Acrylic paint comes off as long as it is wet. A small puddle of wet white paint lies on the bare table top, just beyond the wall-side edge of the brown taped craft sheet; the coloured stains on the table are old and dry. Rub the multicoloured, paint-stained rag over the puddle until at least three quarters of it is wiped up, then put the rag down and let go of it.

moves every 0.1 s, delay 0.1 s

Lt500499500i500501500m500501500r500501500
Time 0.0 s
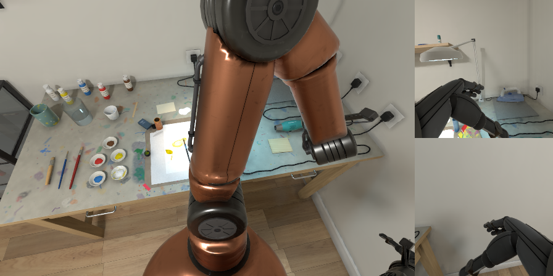C557 R636651262529564572594496466081t513490603i518589604m503590605r489590602e577553226 L576598345556561555547531418081t513510603i518411604m503411605r489410602e512523304

L501508505t500496501i500505501m500505500r500505500
L502520514501500501500i500507501
R500500500 L503533524502501503500t500494501m500505500r500505500
L501542532503502504500t500494501m500501500r500504500
L496545536505502505500t500484502i500507501m500504500
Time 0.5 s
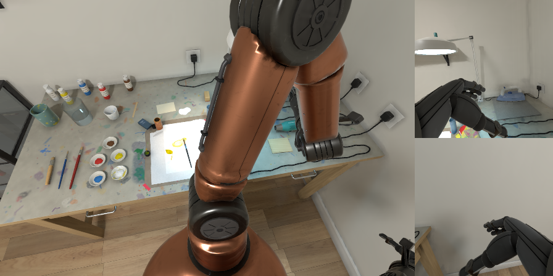C557 R636651262529564572594496466081t513490603i518589604m503590605r489590602e577554227 L577609353555562556546534418075t513505605i518418605m503416605r490416602e521525306

L492545537506503507500t500495501i500503500m500502500
L488542536508504508500t500488501i500507501m500505500
L484540535509505509500t500507498i500496499m500501500
L481537533511507511500
L480535531512509512500m500498500
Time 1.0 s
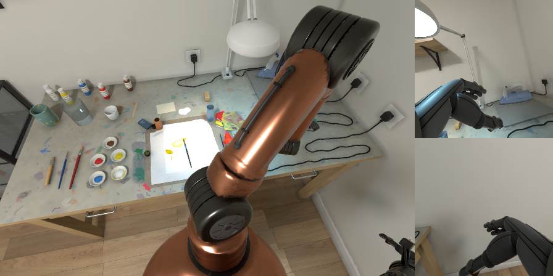C557 R636651262529564572594496466081t513490603i518589604m503590605r489590602e577553226 L572630371551561560536549420060t513494606i518424606m503420605r490418602e545542317

L479533528513511512500t500504500
L478531526513513513500m500499500
L479529524512515514500
L480527522511518514500
L480525519510520515500
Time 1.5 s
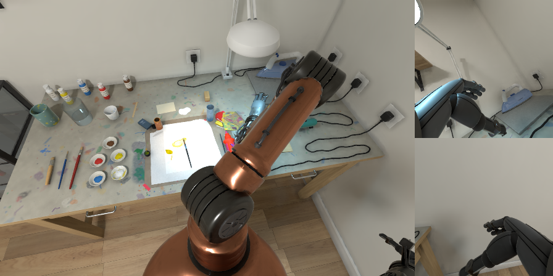C557 R636651262529564572594496466081t513490603i518589604m503590605r489590602e577553226 L561648386551559563505571430072t513503605i518419605m503418605r490418602e555569330

L481523518508521516500
L483521517506522518500
L484520515504522519500
L485519513503522520500
L487518512503522521500e496528505
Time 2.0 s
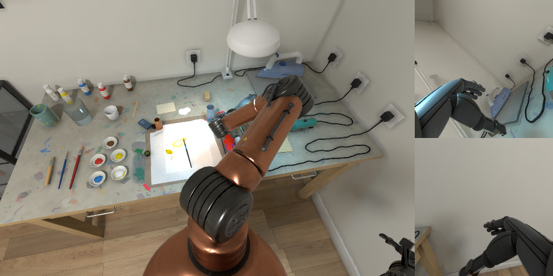C557 R636651262529564572594496466081t513490603i518589604m503590605r489590602e577553226 L551662396554569548452572450072t513503605i518419605m503418605r490418602e553590339

L488518512502521523500e498526502
L489518511502520524500
L490517510502519524500
L490518509502519524500
L491518508503518525500
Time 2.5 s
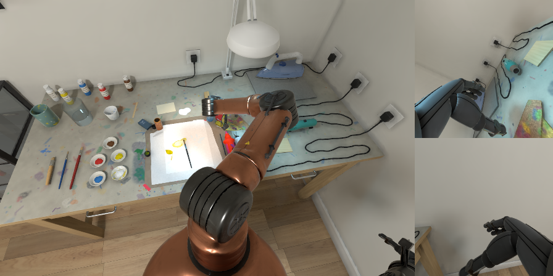C557 R636652262529564572594496466081t513490603i518589604m503590605r489590602e577554227 L544673401535587534412543480072t513503605i518419605m503418605r490418602e551603341

L492519508504518526500e503521495
L493518507504516524500
L493518505503513520500
L492519505503509514500
L491521505
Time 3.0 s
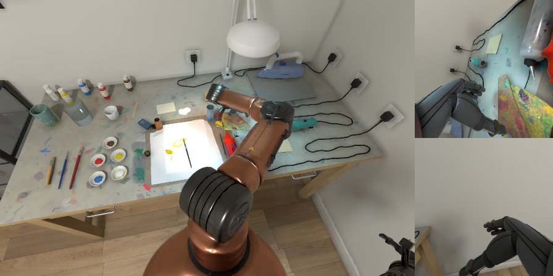C557 R636651262529564572594496466081t513490603i518589604m503590605r489590602e577554226 L538684405506594533401503510072t513503605i518419605m503418605r490418602e551613339

L493516504
hold
L500501500
hold
hold
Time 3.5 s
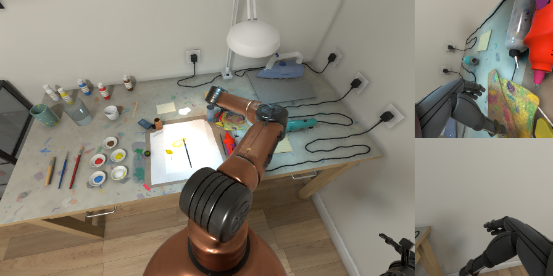C557 R636651262529564572594496466081t513490603i518589604m503590605r489590602e577554226 L536689407504594534401500512072t513503605i518419605m503418605r490418602e549617340

L500501499
L501503499
L503504499
L503504499499500500500
L503504498
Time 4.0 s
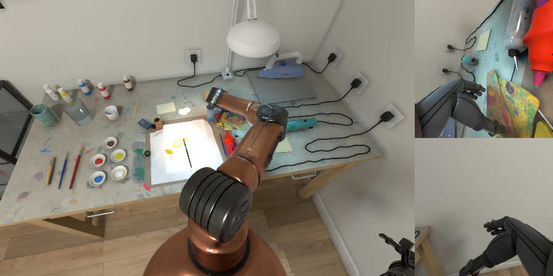C557 R636651262529564572594496466081t513490603i518589604m503590605r489590602e577554226 L537691406504594534401500511072t513503605i518419605m503418605r490418602e549618339

L502504498
L503504498
L503505499
L502505499
L500505500
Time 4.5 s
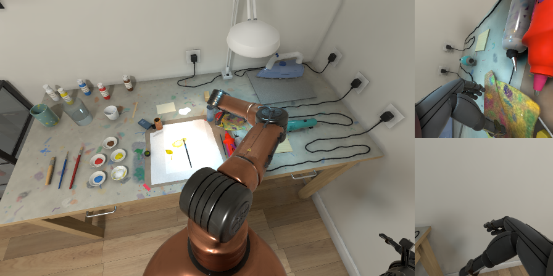C557 R636651262529564572594496466081t513490603i518589604m503590605r489590602e577554226 L538693405504594533401500512072t513503605i518419605m503418605r490418602e549619339

L500505500
L500505500
L499505500e499507498
L499506500
L500507499
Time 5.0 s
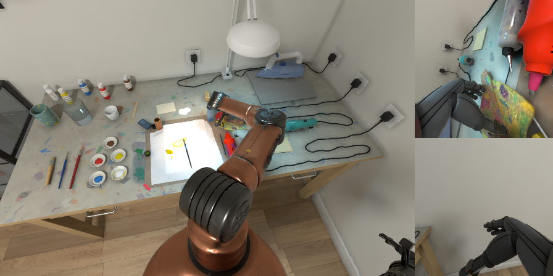C557 R636651262529564572594496466081t513490603i518589604m503590605r489590602e577554226 L538696406504594533401500512072t512503605i517418605m503418605r490418602e548621339

L500499500
Li501500501
Lt501500499
Lt501500499
hold
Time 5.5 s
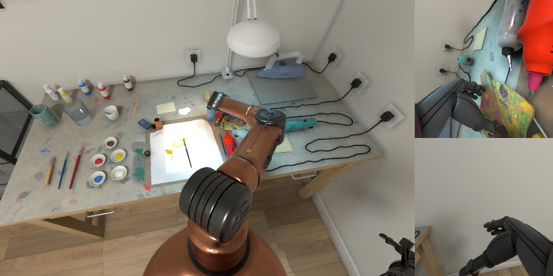C557 R636651262529564572594496466081t513490603i518589604m503590605r489590602e577553226 L538696406504594533401500512072t512503604i518418606m503418605r490418602e548621339

L500501500
hold
Lt500493501i500503500m500505500r500505500
Lt500492501
Li500503500m500505500r500505500
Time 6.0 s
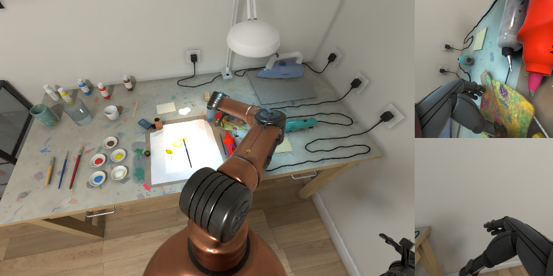C557 R636651262529564572594496466081t513490603i518589604m503590605r489590602e577554226 L539696406504594533401500512071t513502604i517419606m503419605r490419602e548621339

L499501500t500495500i500504500m500505500r500505500
Lt500496500m500505500r500505500
Lt500496500i501504500m500505500r500505500
L500501500t500496500i501504500m500505500r500505500
Lt500496500i501505500m500505500r500505500
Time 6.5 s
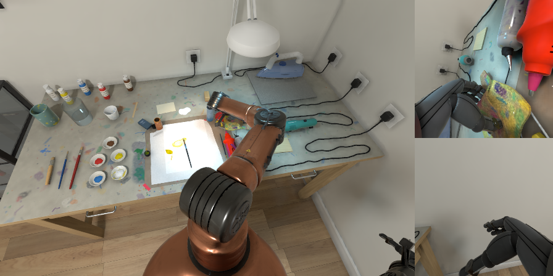C557 R636651262529564572594496466081t513490603i518589604m503590605r489590602e577554226 L538696406504594533401500512057t512494605i517422605m503427605r490428602e548621339

Lt500496500i500505500m500505500r500505500
L499502500t501496500i500505500m500505500r500505500
Lt501496500i500506500m500505500r500505500
L499501500t501496500m500505500r500505500
Lt500496500i501506500m500505500r500505500
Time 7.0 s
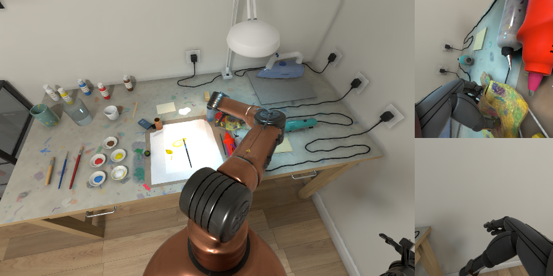C557 R636651262529564572594496466081t513490603i518589604m503590605r489590602e577554227 L539696406504594533401501512046t512489605i517428605m504435605r490435602e548621339

Lt500496500i501505500m500505500r500505500
Lt500496500i501505500m500505500r500505500
Lt501496500i500505500m500505500r500505500
Lt501495500i500505500m500505500r500505500
Li500505500m500506500r500505500
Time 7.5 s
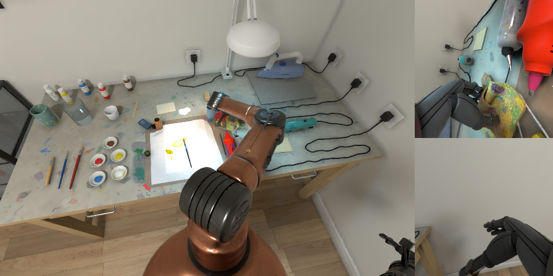C557 R636651262529564572594496466081t513490603i518589604m503590605r489590602e577554227 L539696406504594533401500512035t512485605i517434605m504441606r490443602e548621339

Lt500495500i500505500m500506500r500505500
Lt500495500m500506500r500505500
Lt500495500i500504501m500506500r500505500
Lt500494500i501504501m500506500r500505500
Lt501494500i501505500m500507499r500505500
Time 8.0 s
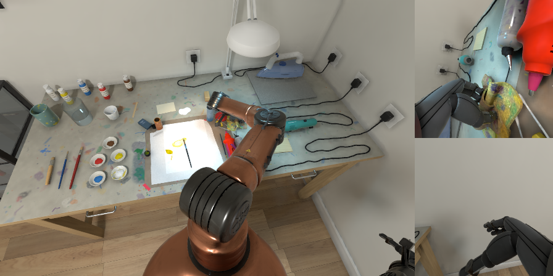C557 R636651262529564572594496466081t513490603i518589604m503590605r489590602e577554227 L539696406504594533401500512023t512479605i517439605m504449606r490450602e548621339

Lt501494500i501507500m500507499r500506500
Lt501494500i500507500m500507499r500506500
Lt500493500m500507499r500506500
Lt500492500i500507500m500507499r500506499
Lt500496499i500507500m500508499
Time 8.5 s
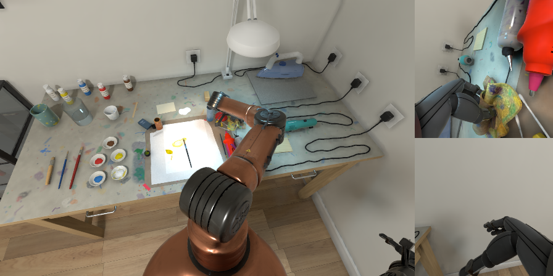C557 R636651262529564572594496466081t513490603i518589604m503590605r489590602e577554227 L539696406504594533401500512012t512475606i517447606m503455607r489458603e548621339

L499501500i500508499m500503498
Li500509499
Li500508499r500501500
Lt501495499i500508499
Lt502482495i500509496m501507497
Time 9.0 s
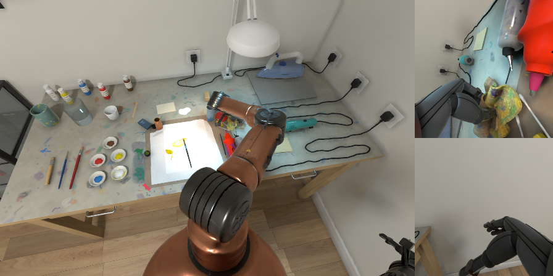C557 R636651262529564572594496466081t513490603i518589604m503590605r489590602e577554227 L539695406504594533401500512009t512476606i518454607m503456606r489461602e548621339

Lt504468487i499516492m501511495
Lt506458477i498522487m502514492
Lt506460478i498522488m502514492
hold
Lm503514492
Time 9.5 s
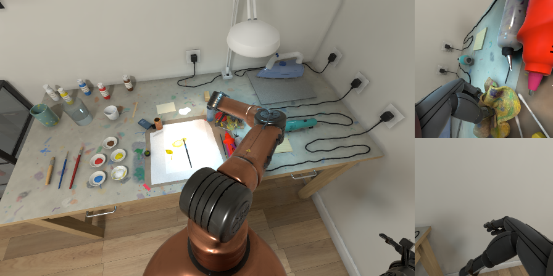C557 R636651262529564572594496466081t513490603i518589604m503590605r489590602e577554226 L538696406504594533401500512004t512472605i517455606m502457606r489462602e548621339

Li498523488m502515492
hold
hold
L498487499500497500500
L497472500500494500500
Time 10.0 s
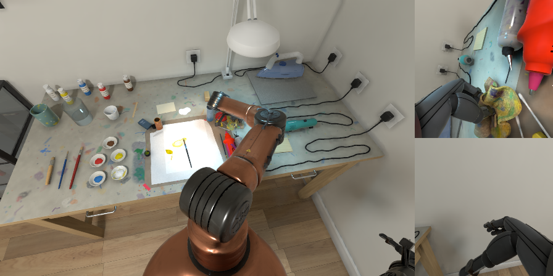C557 R636651262529564572594496466081t513490603i518589604m503590605r489590602e577553226 L538695406504594533401500511004t512472605i518455606m504456607r489461602e548621339

L495457503501491500500
L492449506501488499500t506461478e513470497
L488447512500486499500e507470500
L484452520500485499500e499473504
L478462529501484499500
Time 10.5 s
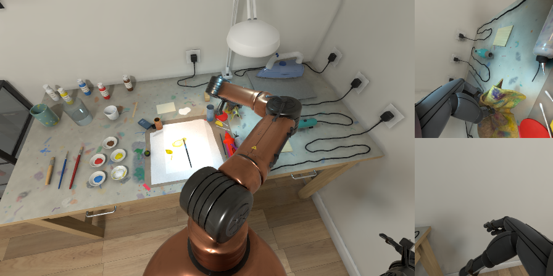C557 R636651262529564572594496466081t513490603i518589604m503590605r489590602e577553226 L534671410498594534400501490004t511472605i518456606m504456607r489461602e554607338

L473472537501484499500
L469484542501483499500
L466492542501483499500e468502519
L461498536501483499500e469508515
L454503527501483499500
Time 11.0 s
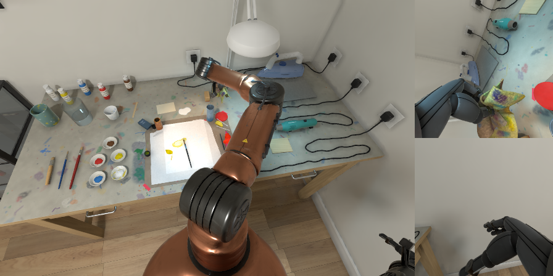C557 R636651262529564572594496466081t513490603i518589604m503590605r489590602e577553226 L518660430489594533408503461003t510472605i518457606m504456607r489461602e542601346

L450508513502484499500
L448513500502484500500m501516491
L449515489501484500500e488510504
L450517483501485499500e490512502
L452520481501486499500e486513504
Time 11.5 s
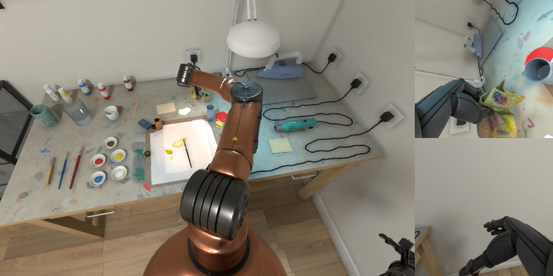C557 R636652262529564572594496466081t513490603i518589604m503590605r489590602e577554227 L490667432480593531424505435003t509472605i518457605m503456607r489461602e529605351

L453523483501488500500e482514504
L460526487500492500500e479517503
L467526493500496500500e475518503
L477524497e479516501
L485519500e484513500
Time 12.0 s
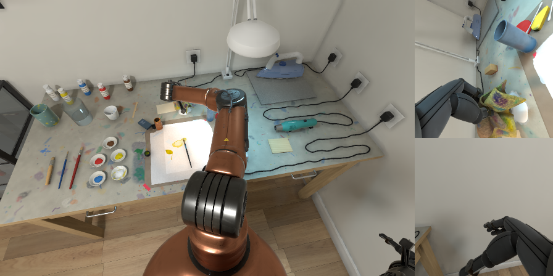C557 R636651262529564572594496466081t513490603i518589604m503590605r489590602e577553226 L469680426477593528435507425003t508472605i518458605m503456607r489461603e519613353

L493510501
hold
hold
hold
hold
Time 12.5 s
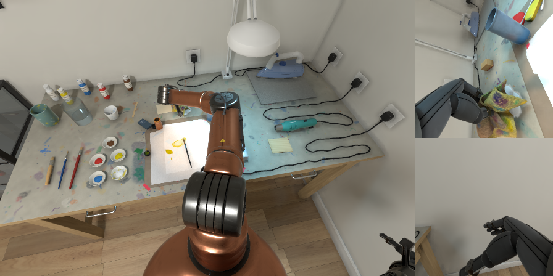C557 R636651262529564572594496466081t513490603i518589604m503590605r489590602e577553226 L466683426477593528435507425003t508472605i518458605m503456607r489461603e515616353

hold
hold
hold
hold
hold
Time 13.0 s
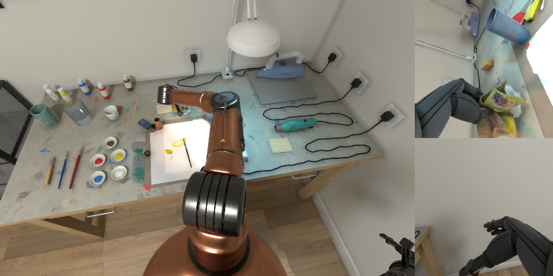C557 R636651262529564572594496466081t513490603i518589604m503590605r489590602e577553226 L466683426477593528435507425003t508472605i518458605m503456607r489461603e515616353

L506509500
L511518501
L509518501
L504513500
L500509500
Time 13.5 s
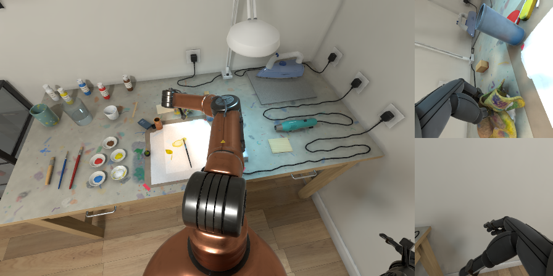C557 R636651262529564572594496466081t513490603i518589604m503590605r489590602e577553226 L469689426477593528434507425003t508472605i518458605m503456607r489461603e516619352

L500508500
L500508500
L500507499
L499506499
L499505500
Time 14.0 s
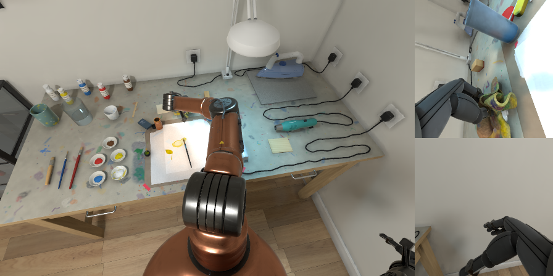C557 R636651262529564572594496466081t513490603i518589604m503590605r489590602e577553226 L470694426477593528435507425003t508472605i518458605m503456607r489461603e514621352

L496505498
L494505496
L492504496
L492503497
L495503500
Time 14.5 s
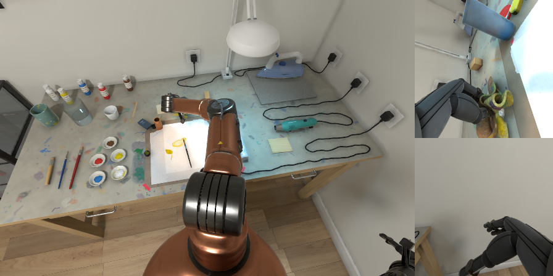C557 R636651262529564572594496466081t513490603i518589604m503590605r489590602e576553227 L467695426477593529434507425003t508472604i518458605m503456607r489461603e513622352

L497503503
L500503506
L503503508
L506502510
L507501510
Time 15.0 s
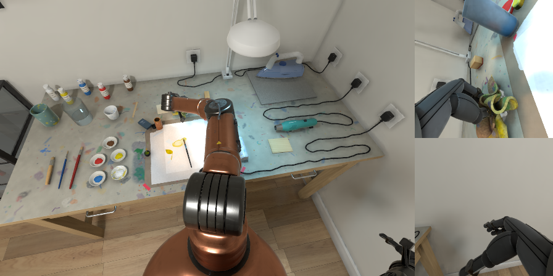C557 R636651262529564572594496466081t513490603i518589604m503590605r489590602e577553226 L468695428477593528435507425003t508472605i518458605m503456607r489461603e511622352

L506501508e498504499
L504501506
L501501502
L498501499
L494501494
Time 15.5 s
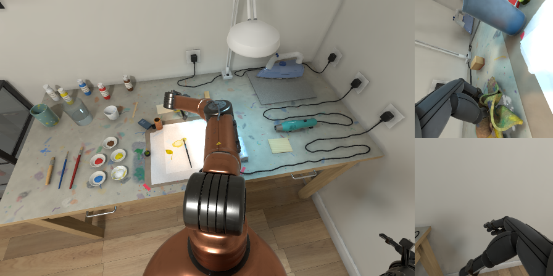C557 R636651262529564572594496466081t513490603i518589604m503590605r489590602e577554227 L470696431477593528435507425003t508472605i518458605m503456607r489461603e510624351

L491500490
L490500488
L490501487
L492501489
L495500492
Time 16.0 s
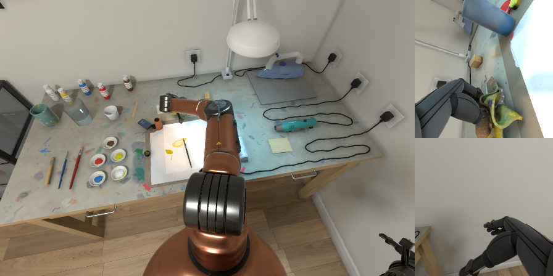C557 R636651262529564572594496466081t513490603i518589604m503590605r489590602e577554226 L465696426477593529435507425003t508472605i518458605m503456607r489461603e510623351

L499501497
L504501501
L509501506
L514500510
L516500512
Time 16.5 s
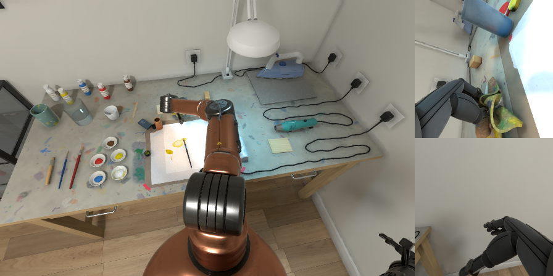C557 R636651262529564572594496466081t513490603i518589604m503590605r489590602e577554227 L467696426477593528435507425003t508472605i518458605m503456607r489461603e511623352

L516501513
L513501510
L509500506
L505500500e506502498
L500501494
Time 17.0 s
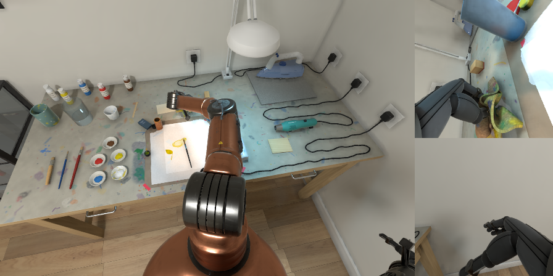C557 R636651262529564572594496466081t513490603i518589604m503590605r489590602e577554226 L473696431477593528435507425003t508472605i518458605m503456607r489461603e513622352

L494501488
L489500483
L487500481
L486501481
L489501485
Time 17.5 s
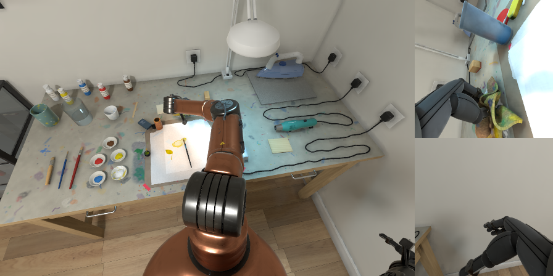C557 R636651262529564572594496466081t513490603i518589604m503590605r489590602e577553226 L469696423477593529435507425003t508472605i518458605m503456607r489461603e516623351

L494500490
L500500497
L505501503
L511501510
L515500515e504502499
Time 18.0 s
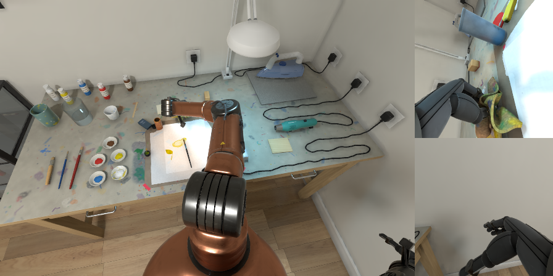C557 R636651262529564572594496466081t513490603i518589604m503590605r489590602e577554227 L469696421477593528435507425003t508472605i518458605m503456607r489461603e516623351

L517500517
L515501517
L511500514
L506501509
L501501502
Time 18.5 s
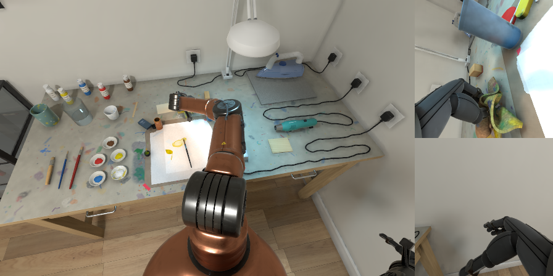C557 R636651262529564572594496466081t513490603i518589604m503590605r489590602e577553226 L476695429477593528435506425003t508472605i518458605m503456607r489461603e517622351

L495500496
L489500489
L484501485
L483501484
L483500484
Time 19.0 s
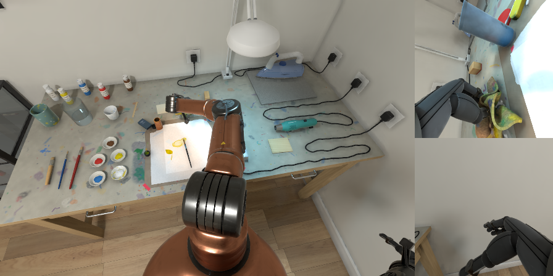C557 R636651262529564572594496466081t513490603i518589604m503590605r489590602e577553226 L472695425477593529435507425003t508472605i518458605m503456607r489461603e517622351

L486500488
L490501493
L496501500
L501501507e497504499
L506500514
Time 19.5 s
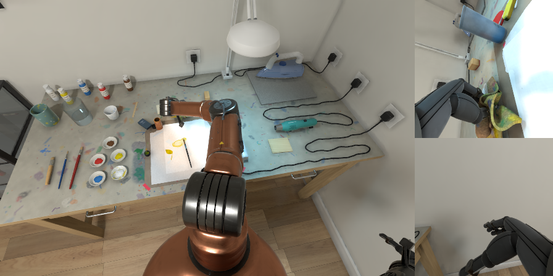C557 R636651262529564572594496466081t513490603i518589604m503590605r489590602e577553226 L466696421477593528435507425003t508472605i518458605m503456607r489461603e515622351

L510501517
L508500512
L504500505
hold
hold
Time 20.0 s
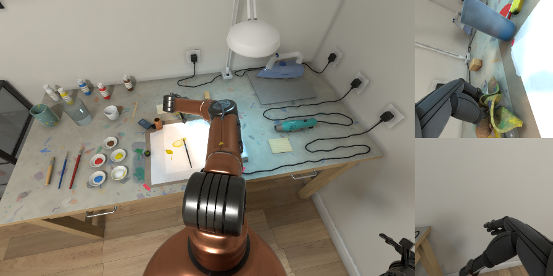C557 R636651262529564572594496466081t513490603i518589604m503590605r489590602e577554226 L469696426477593528435507425003t508472605i518458605m503456607r489461603e514623351

hold
L500495500
L500488500
L500482500
L500477500
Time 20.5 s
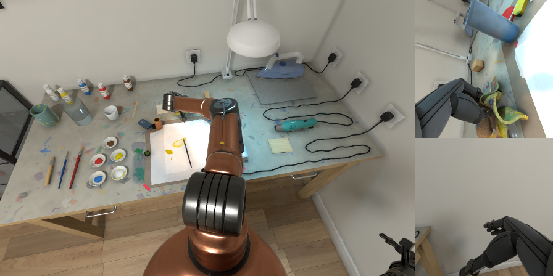C557 R636651262529564572594496466081t513490603i518589604m503590605r489590602e577554226 L470693426477593528434507425003t508472605i518458605m503456607r489461603e514622351

L500467500e511483502
L502459501e512479503
L508457503e516475501
L515459505e516476501
L521466507
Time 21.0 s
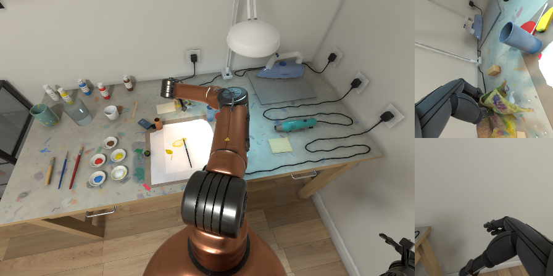C557 R636651262529564572594496466081t513490603i518589604m503590605r489590602e577554226 L472673427477593529435507425003t508472605i518458605m503456607r489461603e520612353

L525474508
L525482508
L520488506
L511494503
hold
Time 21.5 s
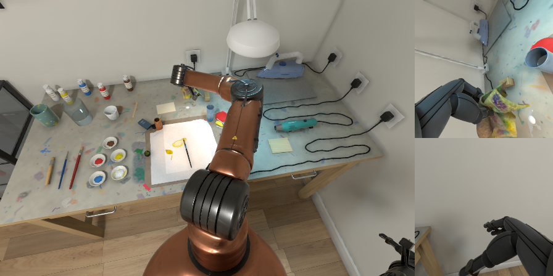C557 R636651262529564572594496466081t513490603i518589604m503590605r489590602e577554226 L484663431477593528435507425003t508472605i518458605m503456607r489461603e529603352

hold
L500500500
hold
hold
hold
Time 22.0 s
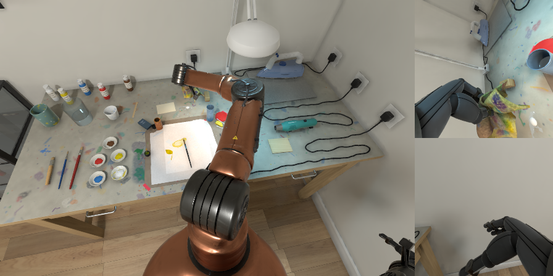C557 R636651262529564572594496466081t513490603i518589604m503590605r489590602e577554226 L484663431477593528435507425003t508472605i518458605m503456607r489461603e530602351

hold
hold
hold
L492509501
L485520503
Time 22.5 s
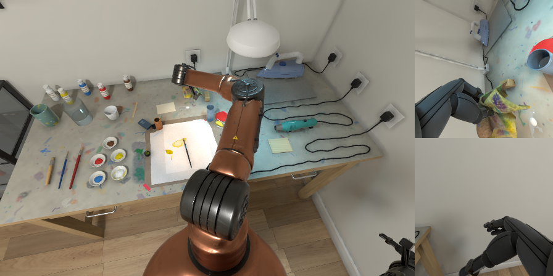C557 R636651262529564572594496466081t513490603i518589604m503590605r489590602e577554226 L484663431477593528435507425003t508472605i518458605m503456607r489461603e530602351

L479531504e477523504
L479538504e474528503
L483539503e477527500
L489535502
L494528501
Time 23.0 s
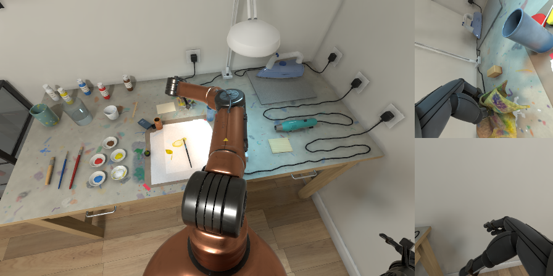C557 R636651262529564572594496466081t513490603i518589604m503590605r489590602e577553226 L474681433477593528435506425003t508472605i518458605m503456607r489461603e518614353

L497521500
L499515500
L500511500
L501509500
L500508499
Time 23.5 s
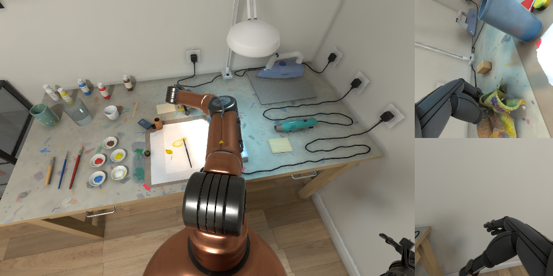C557 R636651262529564572594496466081t513490603i518589604m503590605r489590602e577553226 L473691433477593528435507425003t508472605i518458605m503456607r489461603e513620352

L500507499
L500506500
L500506500
L499506500
L496505499
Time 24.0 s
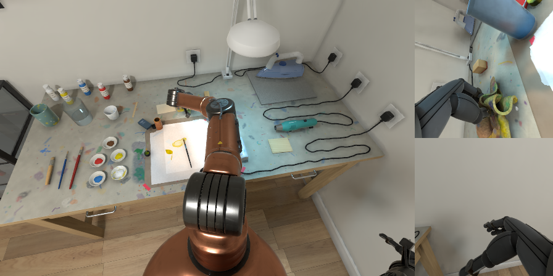C557 R636651262529564572594496466081t513490603i518589604m503590605r489590602e577553226 L473694433477593528435507425003t508472605i518458605m503456607r489461603e512622352

L494504497
L493502497
L493502498
L495502500
L498502502
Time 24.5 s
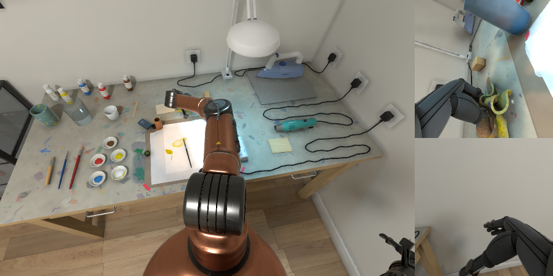C557 R636651262529564572594496466081t513490603i518589604m503590605r489590602e577553226 L471695433477593529434507425003t508472605i518458605m503456607r489461603e510623352

L501501504
L504501507
L507501508
L508501508
L508501506
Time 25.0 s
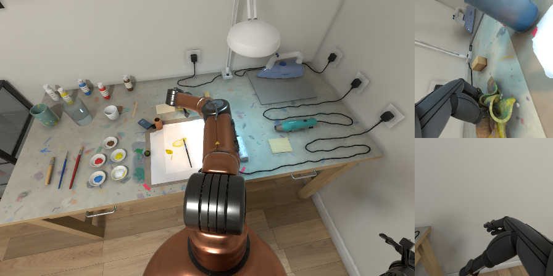C557 R636651262529564572594496466081t513490603i518589604m503590605r489590602e577553226 L472695436477593528435507425003t508472605i518458605m503456607r489461603e508623352

L506501504
L504501500
L502501496
L499501492
L495500488e508503498
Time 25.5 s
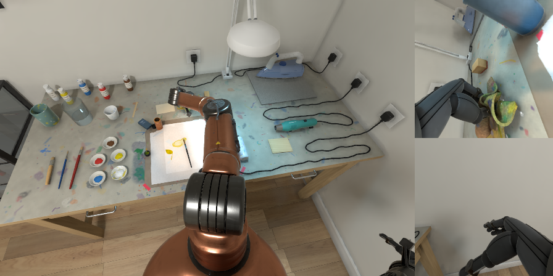C557 R636651262529564572594496466081t513490603i518589604m503590605r489590602e577553226 L474696436477593528435507425003t508472605i518458605m503456607r489461603e509623352

L492500485
L492501485
L494501488
L496500491
L500500496
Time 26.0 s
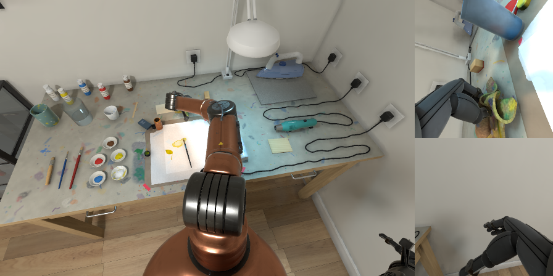C557 R636651262529564572594496466081t513490603i518589604m503590605r489590602e577554227 L471696429477593529435507425003t508472605i518458605m503456607r489461603e513624351

L504501501
L509501507
L512500511
L512500513
L511500513
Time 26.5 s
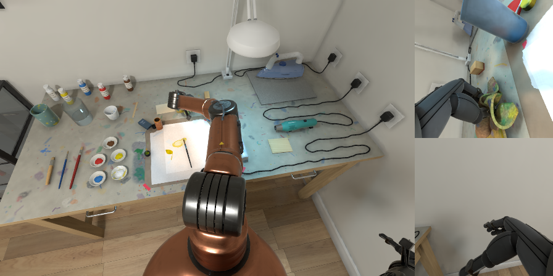C557 R636651262529564572594496466081t513490603i518589604m503590605r489590602e577554227 L475696432477593528435507425003t508472605i518458605m503456607r489461603e514623351

L508501511
L504501508
L499501503
L494500499
L489500494
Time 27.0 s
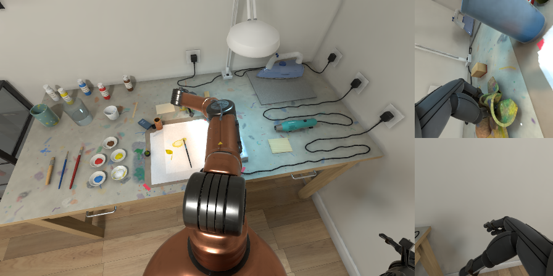C557 R636651262529564572594496466081t513490603i518589604m503590605r489590602e577554227 L477696436477593528434507425003t508472605i518458605m503456607r489461603e512623351

L486501491
L490501494
hold
L499501499
hold
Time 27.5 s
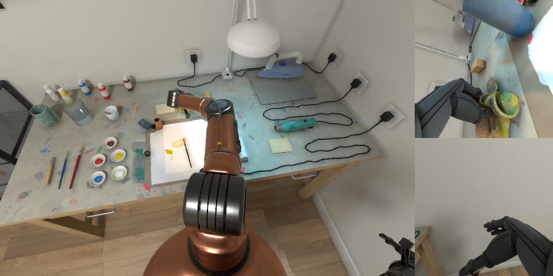C557 R636651262529564572594496466081t513490603i518589604m503590605r489590602e577554226 L473696434477593529435507425003t508472605i518458605m503456607r489461603e511623351

hold
hold
hold
hold
hold
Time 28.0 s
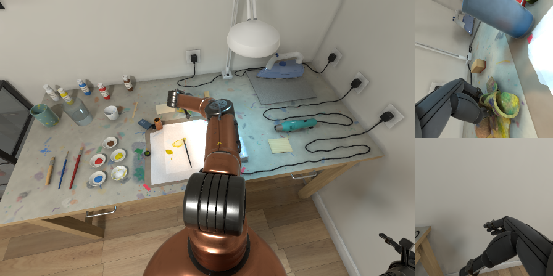C557 R636651262529564572594496466081t513490603i518589604m503590605r489590602e577554226 L473696433477593529435507425003t508472605i518458605m503456607r489461603e511623351

L499495499
L500488499
L503478500500502500500e509491502
L507469500500504500500
L514461500500507500500
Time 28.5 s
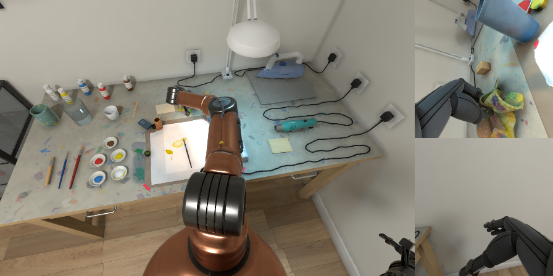C557 R636651262529564572594496466081t513490603i518589604m503590605r489590602e577554226 L474689433477593529433507426003t508472605i518458605m503456607r489461603e513621352

L522456500499509501500
L531458502499510501500
L538463505499511501500e522480498
L544471506499512501500t509460478e522486496
L548477506499512501500e520488496
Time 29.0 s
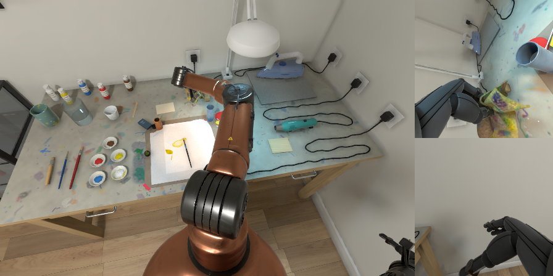C557 R636651262529564572594496466081t513490603i518589604m503590605r489590602e577553226 L490668435481593532421505439003t509472605i518457605m503456607r489461603e524608353

L550484501499513500500e522490493
L551490495499513500500i498522488
L550498486499513501500
L549503479499513501500
L544509473499512501500e534502482
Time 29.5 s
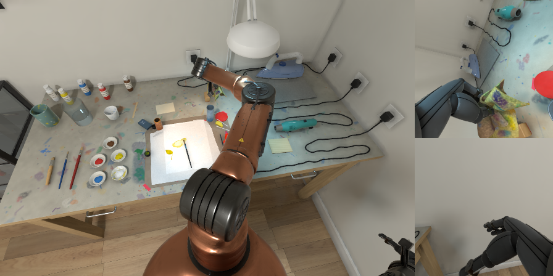C557 R636652262529564572594496466081t513490603i518589604m503590605r489590602e577554226 L517663432488593534409503460003t510472605i518456606m503456607r489461602e537603348

L540514469499512501500
L537521468499512501500
L534526469499511500500
L532533472499510500500e520517482
L528537478499509501500e514522485
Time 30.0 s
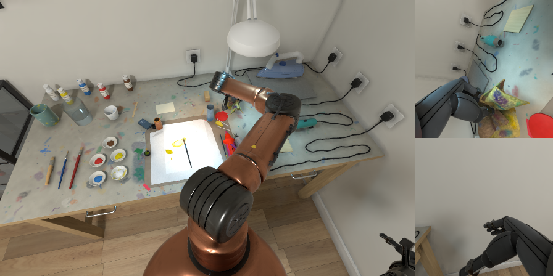C557 R636651262529564572594496466081t513490603i518589604m503590605r489590602e577553226 L538673415494594535402501480003t511471605i518456606m503456607r489461602e553605339

L522539484499506501500
L517537490500503500500
L512529494
L507522496
L503512498
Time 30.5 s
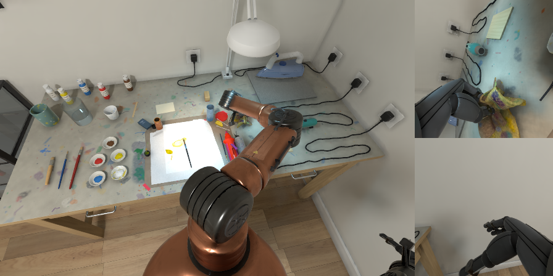C557 R636651262529564572594496466081t513490603i518589604m503590605r489590602e577553226 L547692409496594535401500488003t511471605i518455606m503456607r489461602e557615334

hold
hold
hold
hold
Lt506462479i498523488m502516491
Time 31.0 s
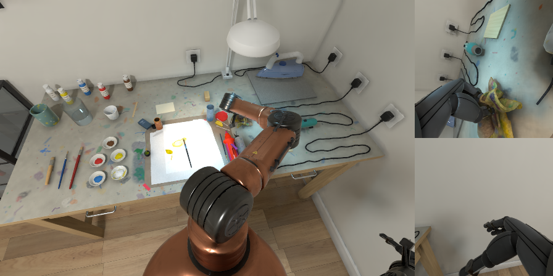C557 R636651262529564572594496466081t513490603i518589604m503590605r489590602e577553226 L548694409496594535401500488003t511471605i518455606m503456607r489461602e557617333

Lt504475489i499511495m501505496r499491502
L500499500t501505500i500486501m500482500r498474503
Lt501527500i500472500m501468498r499463500
Lt501532499i500468498m501471498r500470498
Lt501528499i500475498r502483497
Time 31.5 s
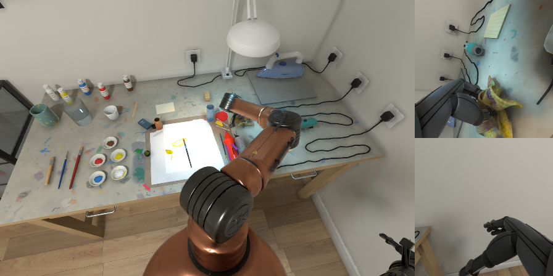C557 R636651262529564572594496466081t513490603i518589604m503590605r489590602e577553226 L548693409496594535401500488035t512483606i518437607m503434607r487433605e557617333

Lt500511499i500489499m500492499r502493498
Lt500502500i500498500
hold
L500499500
L500498500
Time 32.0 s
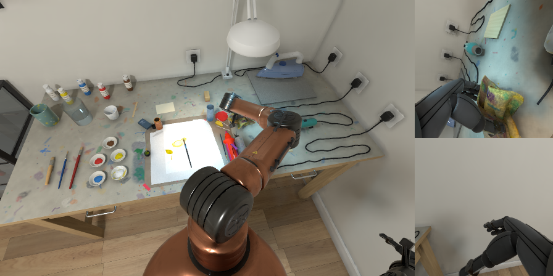C557 R636651262529564572594496466081t513490603i518589604m503590605r489590602e577553226 L548693409496594535401500488067t512501605i518421606m503421605r490421602e557617333

hold
L500496500
L500490500
L499482499e504492499
L499469496e510485494
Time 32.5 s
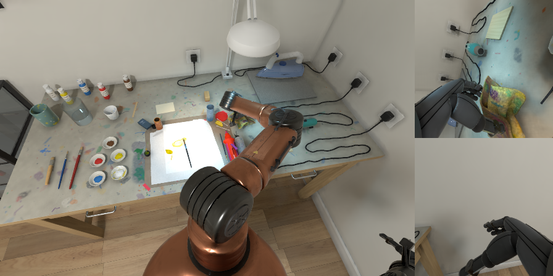C557 R636651262529564572594496466081t513490603i518589604m503590605r489590602e577553226 L548690409496594535401500488067t512500605i518421605m503421605r490421602e557615333

L497458492e512477494
L495457484e515474490
L492462476e515475488
L491470471e514480487
L490477470e513484486
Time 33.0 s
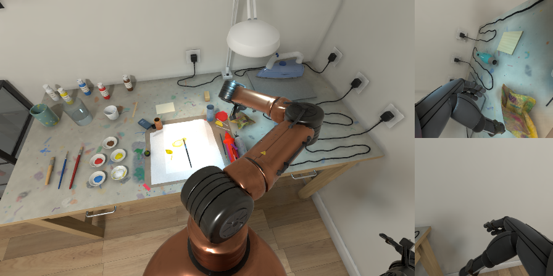C557 R636651262529564572594496466081t513490603i518589604m503590605r489590602e577553226 L545670400496594535401501488067t512500605i518421605m503421605r490421602e564604329

L491483473e510490488
L493488479
L496495488
L498498496
hold
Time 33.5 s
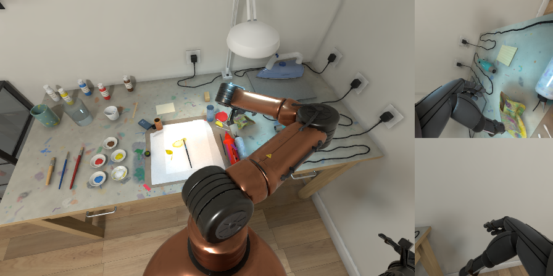C557 R636652262529564572594496466081t513490603i518589604m503590605r489590602e577554227 L542664390496594535401500488067t512500605i518421605m503421605r490421602e569599323

hold
hold
hold
hold
hold
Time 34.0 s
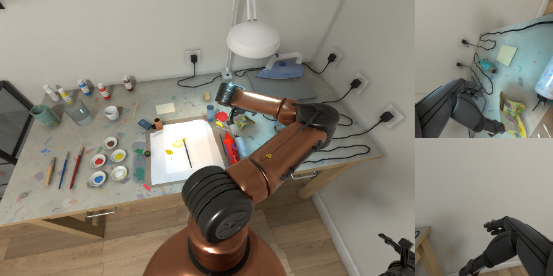C557 R636652262529564572594496466081t513490603i518589604m503590605r489590602e577554227 L542664390496594535401500488067t512500605i518421605m503421605r490421602e569599323

hold
hold
hold
hold
hold
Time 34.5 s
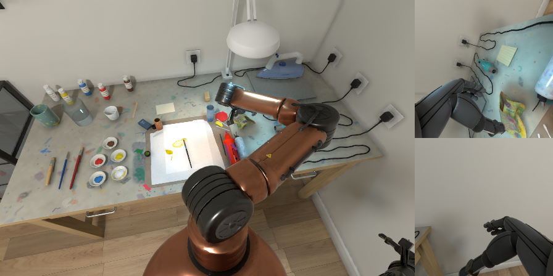C557 R636652262529564572594496466081t513490603i518589604m503590605r489590602e577554227 L542664390496594535401500488067t512500605i518421605m503421605r490421602e569599323

hold
hold
hold
hold
hold
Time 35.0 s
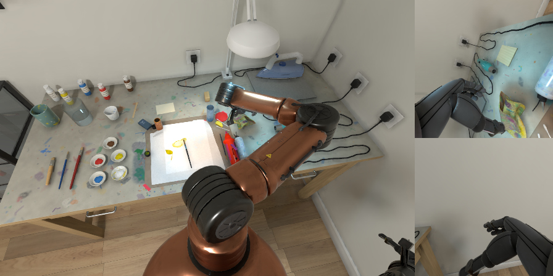C557 R636652262529564572594496466081t513490603i518589604m503590605r489590602e577554227 L542664390496594535401500488067t512500605i518421605m503421605r490421602e569599323

done
